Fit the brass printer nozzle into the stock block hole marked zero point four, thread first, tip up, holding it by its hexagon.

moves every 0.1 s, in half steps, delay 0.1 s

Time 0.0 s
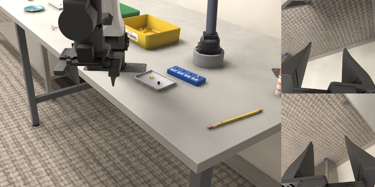C529 R478589421501600501600499492075 L625590411499600501600501493075

hold
R507500515500494500500
R518500534503488501496
R534502564504476503500
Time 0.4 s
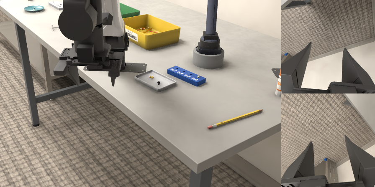C529 R478589421502600501600499493071 L625590411499600501600501493075

R551500595504462505497
R564496614503450505500
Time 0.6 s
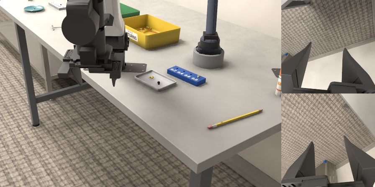C529 R481590427501600505600499497068 L625590411499600501600501493075

R568496623501444506496
R565504624501442506500
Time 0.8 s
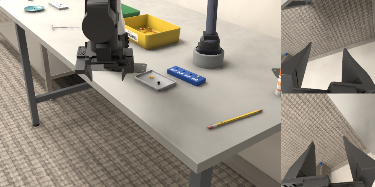C529 R486590435500600507600499509064 L625590411499600501600501493075

R559512622502442508496
R557520617503442507500
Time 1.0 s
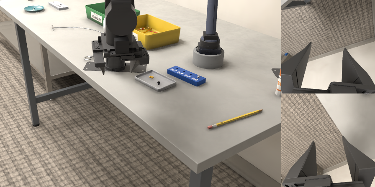C529 R491590444498600508598500521060 L625590411499600501600501493075

R554524612502442508497
R552528606502444508500
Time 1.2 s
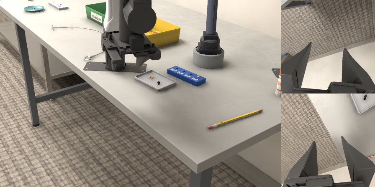C529 R495592453496599510594500534057 L625590411499600501600501493075

R549530601502444508496
R548532593502446508500
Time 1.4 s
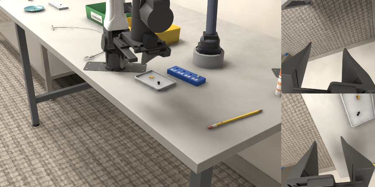C529 R499594460493599511589501546053 L625590411499600501600501493075

R545534587503446505496
R543536579503448505500
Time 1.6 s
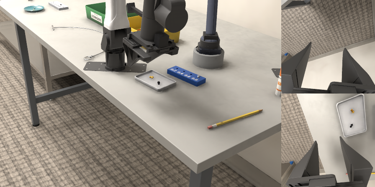C529 R502596467490599512581501558049 L625590411499600501600501493075

R540538572503448505497
R536540563503450505500
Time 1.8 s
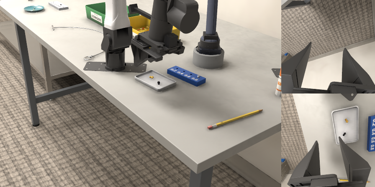C529 R505598473487598512573501568046 L625590411499600501600501493075

R529542553503450505496
R523540540503452505500
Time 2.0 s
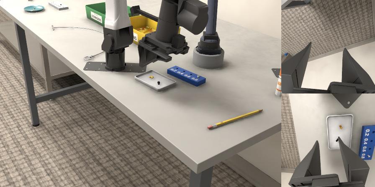C529 R508600477484598512564501577042 L625590411499600501600501493075

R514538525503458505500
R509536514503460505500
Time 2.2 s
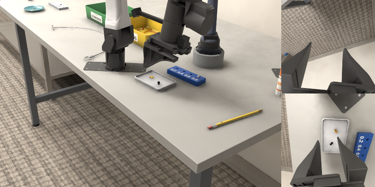C529 R509602480483598511556501583042 L625590411499600501600501493075

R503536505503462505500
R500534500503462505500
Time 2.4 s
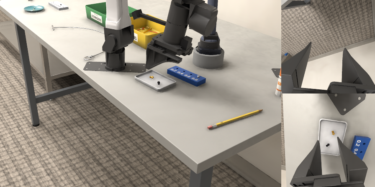C529 R510604481481598511550500586042 L625590411499600501600501493075

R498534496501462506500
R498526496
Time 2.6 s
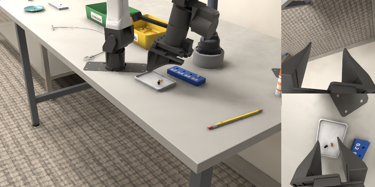C529 R510606481480597510544500590042 L625590411499600501600501493075

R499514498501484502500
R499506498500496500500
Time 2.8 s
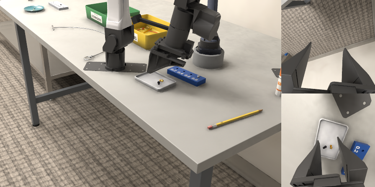C529 R510607481479597509539500592042 L625590411499600501600501493075

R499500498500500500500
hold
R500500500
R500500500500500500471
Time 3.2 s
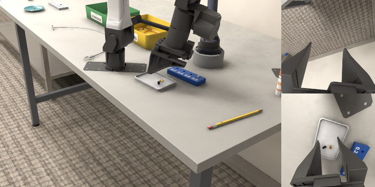C529 R510607481479597509539500592042 L625590411499600501600501493075

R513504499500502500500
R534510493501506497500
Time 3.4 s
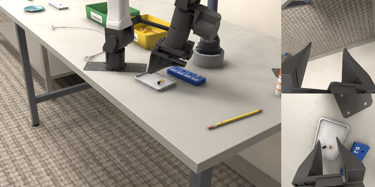C529 R510607481479597509539500592016 L625590411499600501600501493075

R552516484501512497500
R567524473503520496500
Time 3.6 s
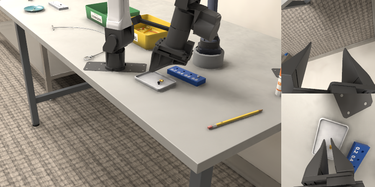C529 R510607481478597510539500592013 L625590411499600501600501493075

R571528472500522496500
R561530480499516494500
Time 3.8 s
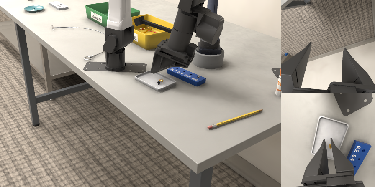C529 R514609480477597511542499591013 L625590411499600501600501493075

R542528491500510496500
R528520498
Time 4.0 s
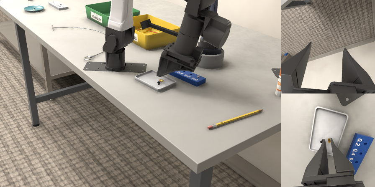C529 R517611478478597512545499589013 L625590411499600501600501493075

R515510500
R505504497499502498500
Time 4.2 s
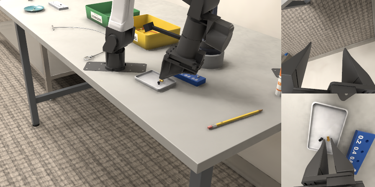C529 R518612478478597512546499589013 L625590411499600501600501493075

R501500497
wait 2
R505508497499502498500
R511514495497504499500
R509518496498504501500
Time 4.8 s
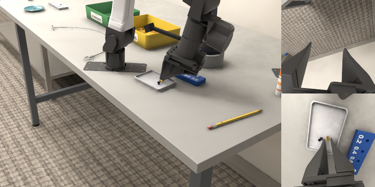C529 R518612478478597512546499589013 L625590411499600501600501493075

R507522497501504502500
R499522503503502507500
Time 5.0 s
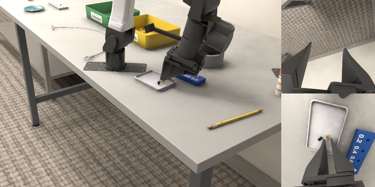C529 R519613478478597512546499589013 L625590411499600501600501493075

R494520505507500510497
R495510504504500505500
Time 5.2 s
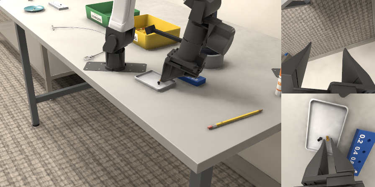C529 R518614478477596513546499589010 L625590411499600501600501493075

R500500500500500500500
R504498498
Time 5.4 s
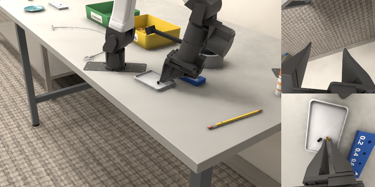C529 R518614478476596513546499589010 L625590411499600501600501493075

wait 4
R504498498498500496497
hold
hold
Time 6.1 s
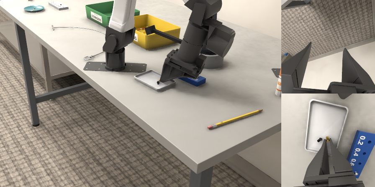C529 R518614478476596513546499589007 L625590411499600501600501493075

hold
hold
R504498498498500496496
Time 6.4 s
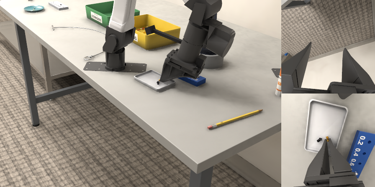C529 R518614478476596513546499589007 L625590411499600501600501493075

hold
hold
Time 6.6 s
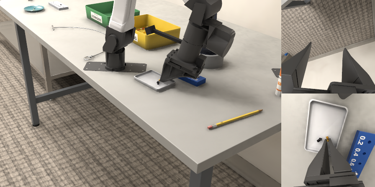C529 R518614478476596513546499589007 L625590411499600501600501493075

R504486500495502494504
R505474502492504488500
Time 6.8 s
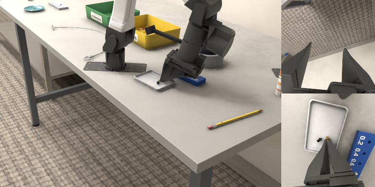C529 R518614478476596513546499589007 L625590411499600501600501493075

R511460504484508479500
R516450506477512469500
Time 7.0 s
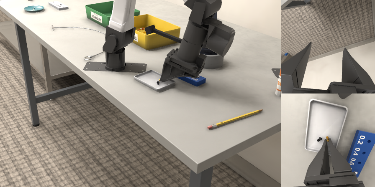C529 R519612478479597511547499588007 L625590411499600501600501493075

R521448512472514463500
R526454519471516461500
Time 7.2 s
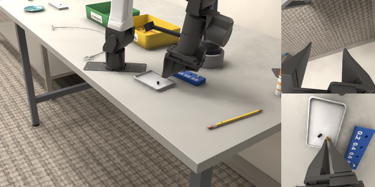C529 R520608478487599506549501587007 L625590411499600501600501493075

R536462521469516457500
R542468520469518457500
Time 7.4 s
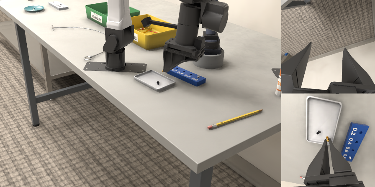C529 R522605479497600500551502586007 L625590411499600501600501493075

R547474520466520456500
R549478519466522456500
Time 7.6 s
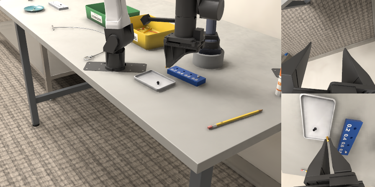C529 R524603481506600494553502585007 L625590411499600501600501493075

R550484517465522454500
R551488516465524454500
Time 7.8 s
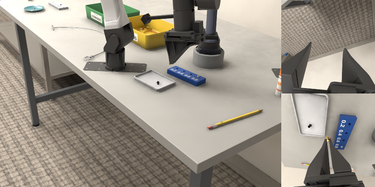C529 R527601483515598487555502583007 L625590411499600501600501493075

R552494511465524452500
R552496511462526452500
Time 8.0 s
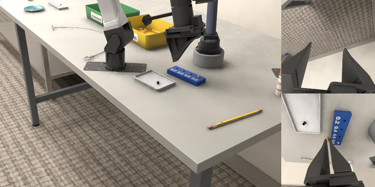C529 R530600485524595480558503582007 L625590411499600501600501493075

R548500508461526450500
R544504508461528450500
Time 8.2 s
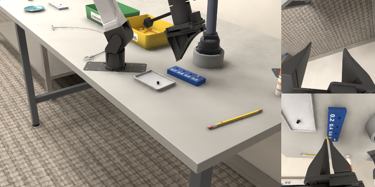C529 R532601487532591473560503580007 L625590411499600501600501493075

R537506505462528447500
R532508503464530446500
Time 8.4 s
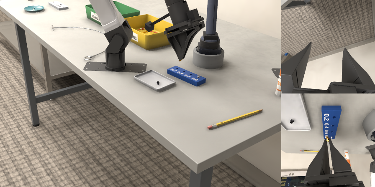C529 R534601489539585466562503578007 L625590411499600501600501493075

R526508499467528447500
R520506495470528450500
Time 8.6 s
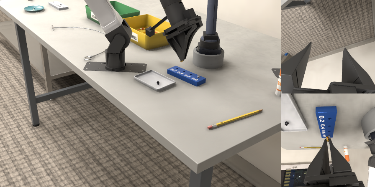C529 R535603490546579459565502576007 L625590411499600501600501493075

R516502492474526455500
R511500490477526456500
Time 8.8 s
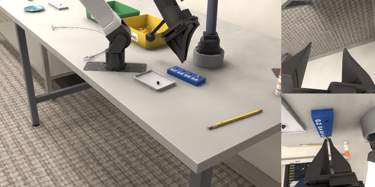C529 R535604491551572453567500574007 L625590411499600501600501493075

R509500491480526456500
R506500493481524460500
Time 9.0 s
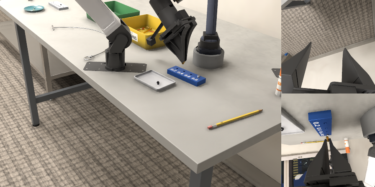C529 R536604491555566448570498572007 L625590411499600501600501493075

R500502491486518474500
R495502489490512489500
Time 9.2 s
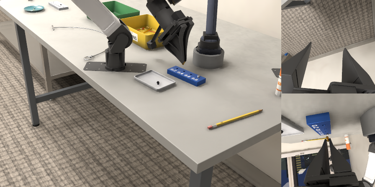C529 R536605491557561445572496570007 L625590411499600501600501493075

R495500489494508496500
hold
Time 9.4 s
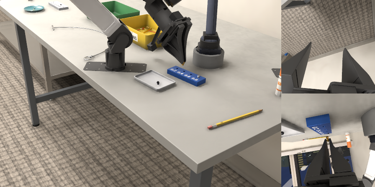C529 R535605491557559443573496568007 L625590411499600501600501493075

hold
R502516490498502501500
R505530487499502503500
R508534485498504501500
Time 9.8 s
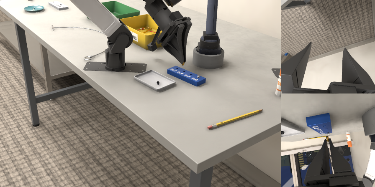C529 R535605490557559442573496568007 L625590411499600501600501493075

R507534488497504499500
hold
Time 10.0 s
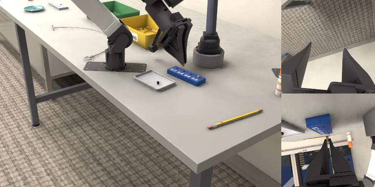C529 R535607489555559441575498567007 L625590411499600501600501493075

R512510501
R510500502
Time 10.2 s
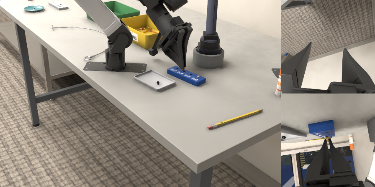C529 R536609489555559441575498566007 L625590411499600501600501493075

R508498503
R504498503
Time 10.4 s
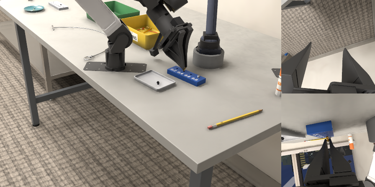C529 R536609489556558441575496567007 L625590411499600501600501493075

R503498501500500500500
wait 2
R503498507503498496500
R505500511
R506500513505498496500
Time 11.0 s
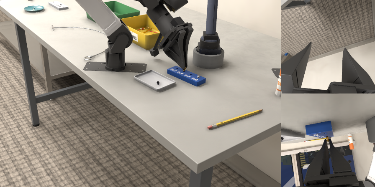C529 R537609489556559441574497567007 L625590411499600501600501493075

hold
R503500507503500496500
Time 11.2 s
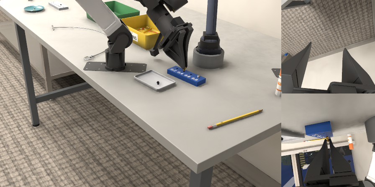C529 R537609490556559442574496567007 L625590411499600501600501493075

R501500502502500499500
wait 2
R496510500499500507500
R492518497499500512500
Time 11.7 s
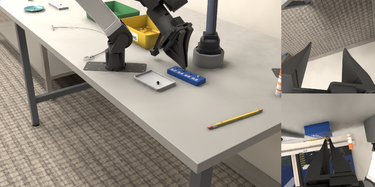C529 R537609490556559442574496567007 L625590411499600501600501493075

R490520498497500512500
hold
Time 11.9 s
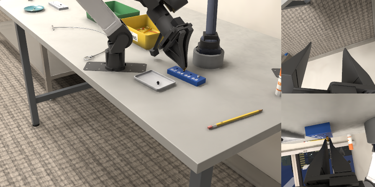C529 R536610489555559441575498567007 L625590411499600501600501493075

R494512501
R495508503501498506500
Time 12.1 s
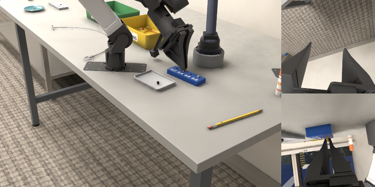C529 R536610489554559440575499567007 L625590411499600501600501493075

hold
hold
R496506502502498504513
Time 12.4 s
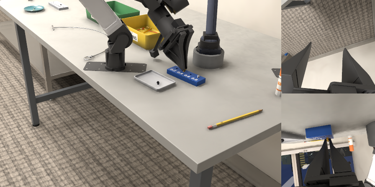C529 R536610489554559440575499567007 L625590411499600501600501493075

hold
hold
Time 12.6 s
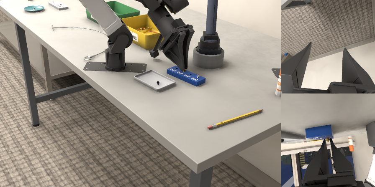C529 R536610489554559440575499566020 L625590411499600501600501493075

hold
R496498502
R498482501504500505500
R498464501511500508500
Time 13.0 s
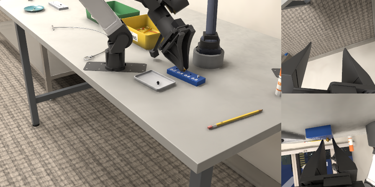C529 R536610489554560440575499567020 L625590411499600501600501493075

R497444504522500518500
R497426508532500525500
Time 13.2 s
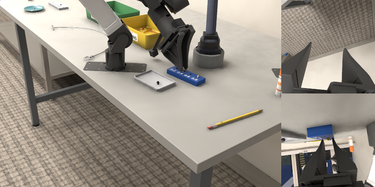C529 R536609489552562441575500566020 L625590411499600501600501493075

R493418514541498532500
R480424523547494540500
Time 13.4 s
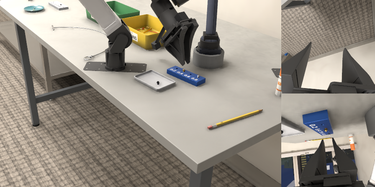C529 R538601488550566444577496564020 L625590411499600501600501493075

R465436529551492549500
R455448536550490551500
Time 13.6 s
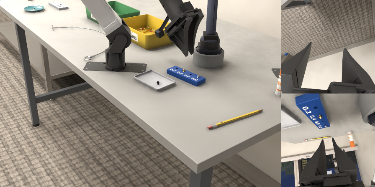C529 R539595488546574450577495563020 L625590411499600501600501493075

R452458540549488548500
R456468538541490540500
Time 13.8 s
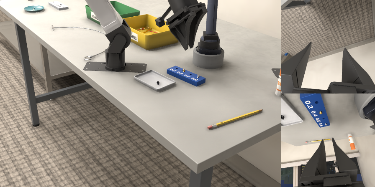C529 R538591490539582458577496563020 L625590411499600501600501493075

hold
hold
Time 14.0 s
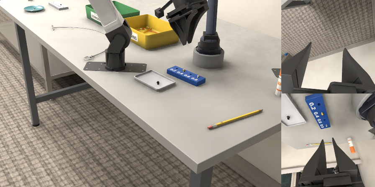C529 R536590491534587465577496564020 L625590411499600501600501493075

R475498518514494516500
hold
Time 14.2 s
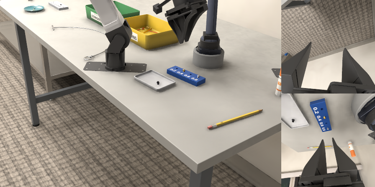C529 R534590493531590468576497565020 L625590411499600501600501493075

hold
hold
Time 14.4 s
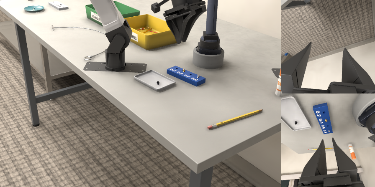C529 R533590493529591470576498565020 L625590411499600501600501493075

hold
hold
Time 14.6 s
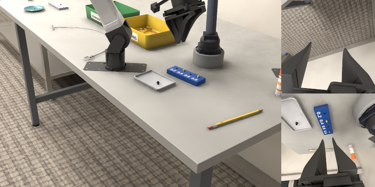C529 R532590494529591470576498565020 L625590411499600501600501493075

hold
hold
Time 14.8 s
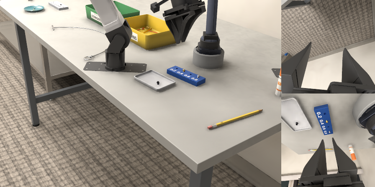C529 R532590494529591470576498565020 L625590411499600501600501493075

hold
hold
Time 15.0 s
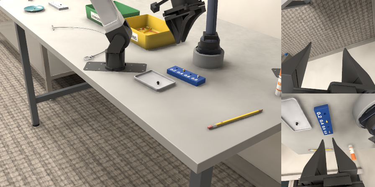C529 R532590494529591470576498565020 L625590411499600501600501493075

hold
hold
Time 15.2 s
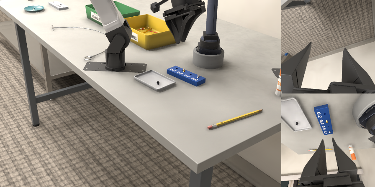C529 R532590494529591470576498565020 L625590411499600501600501493075

done
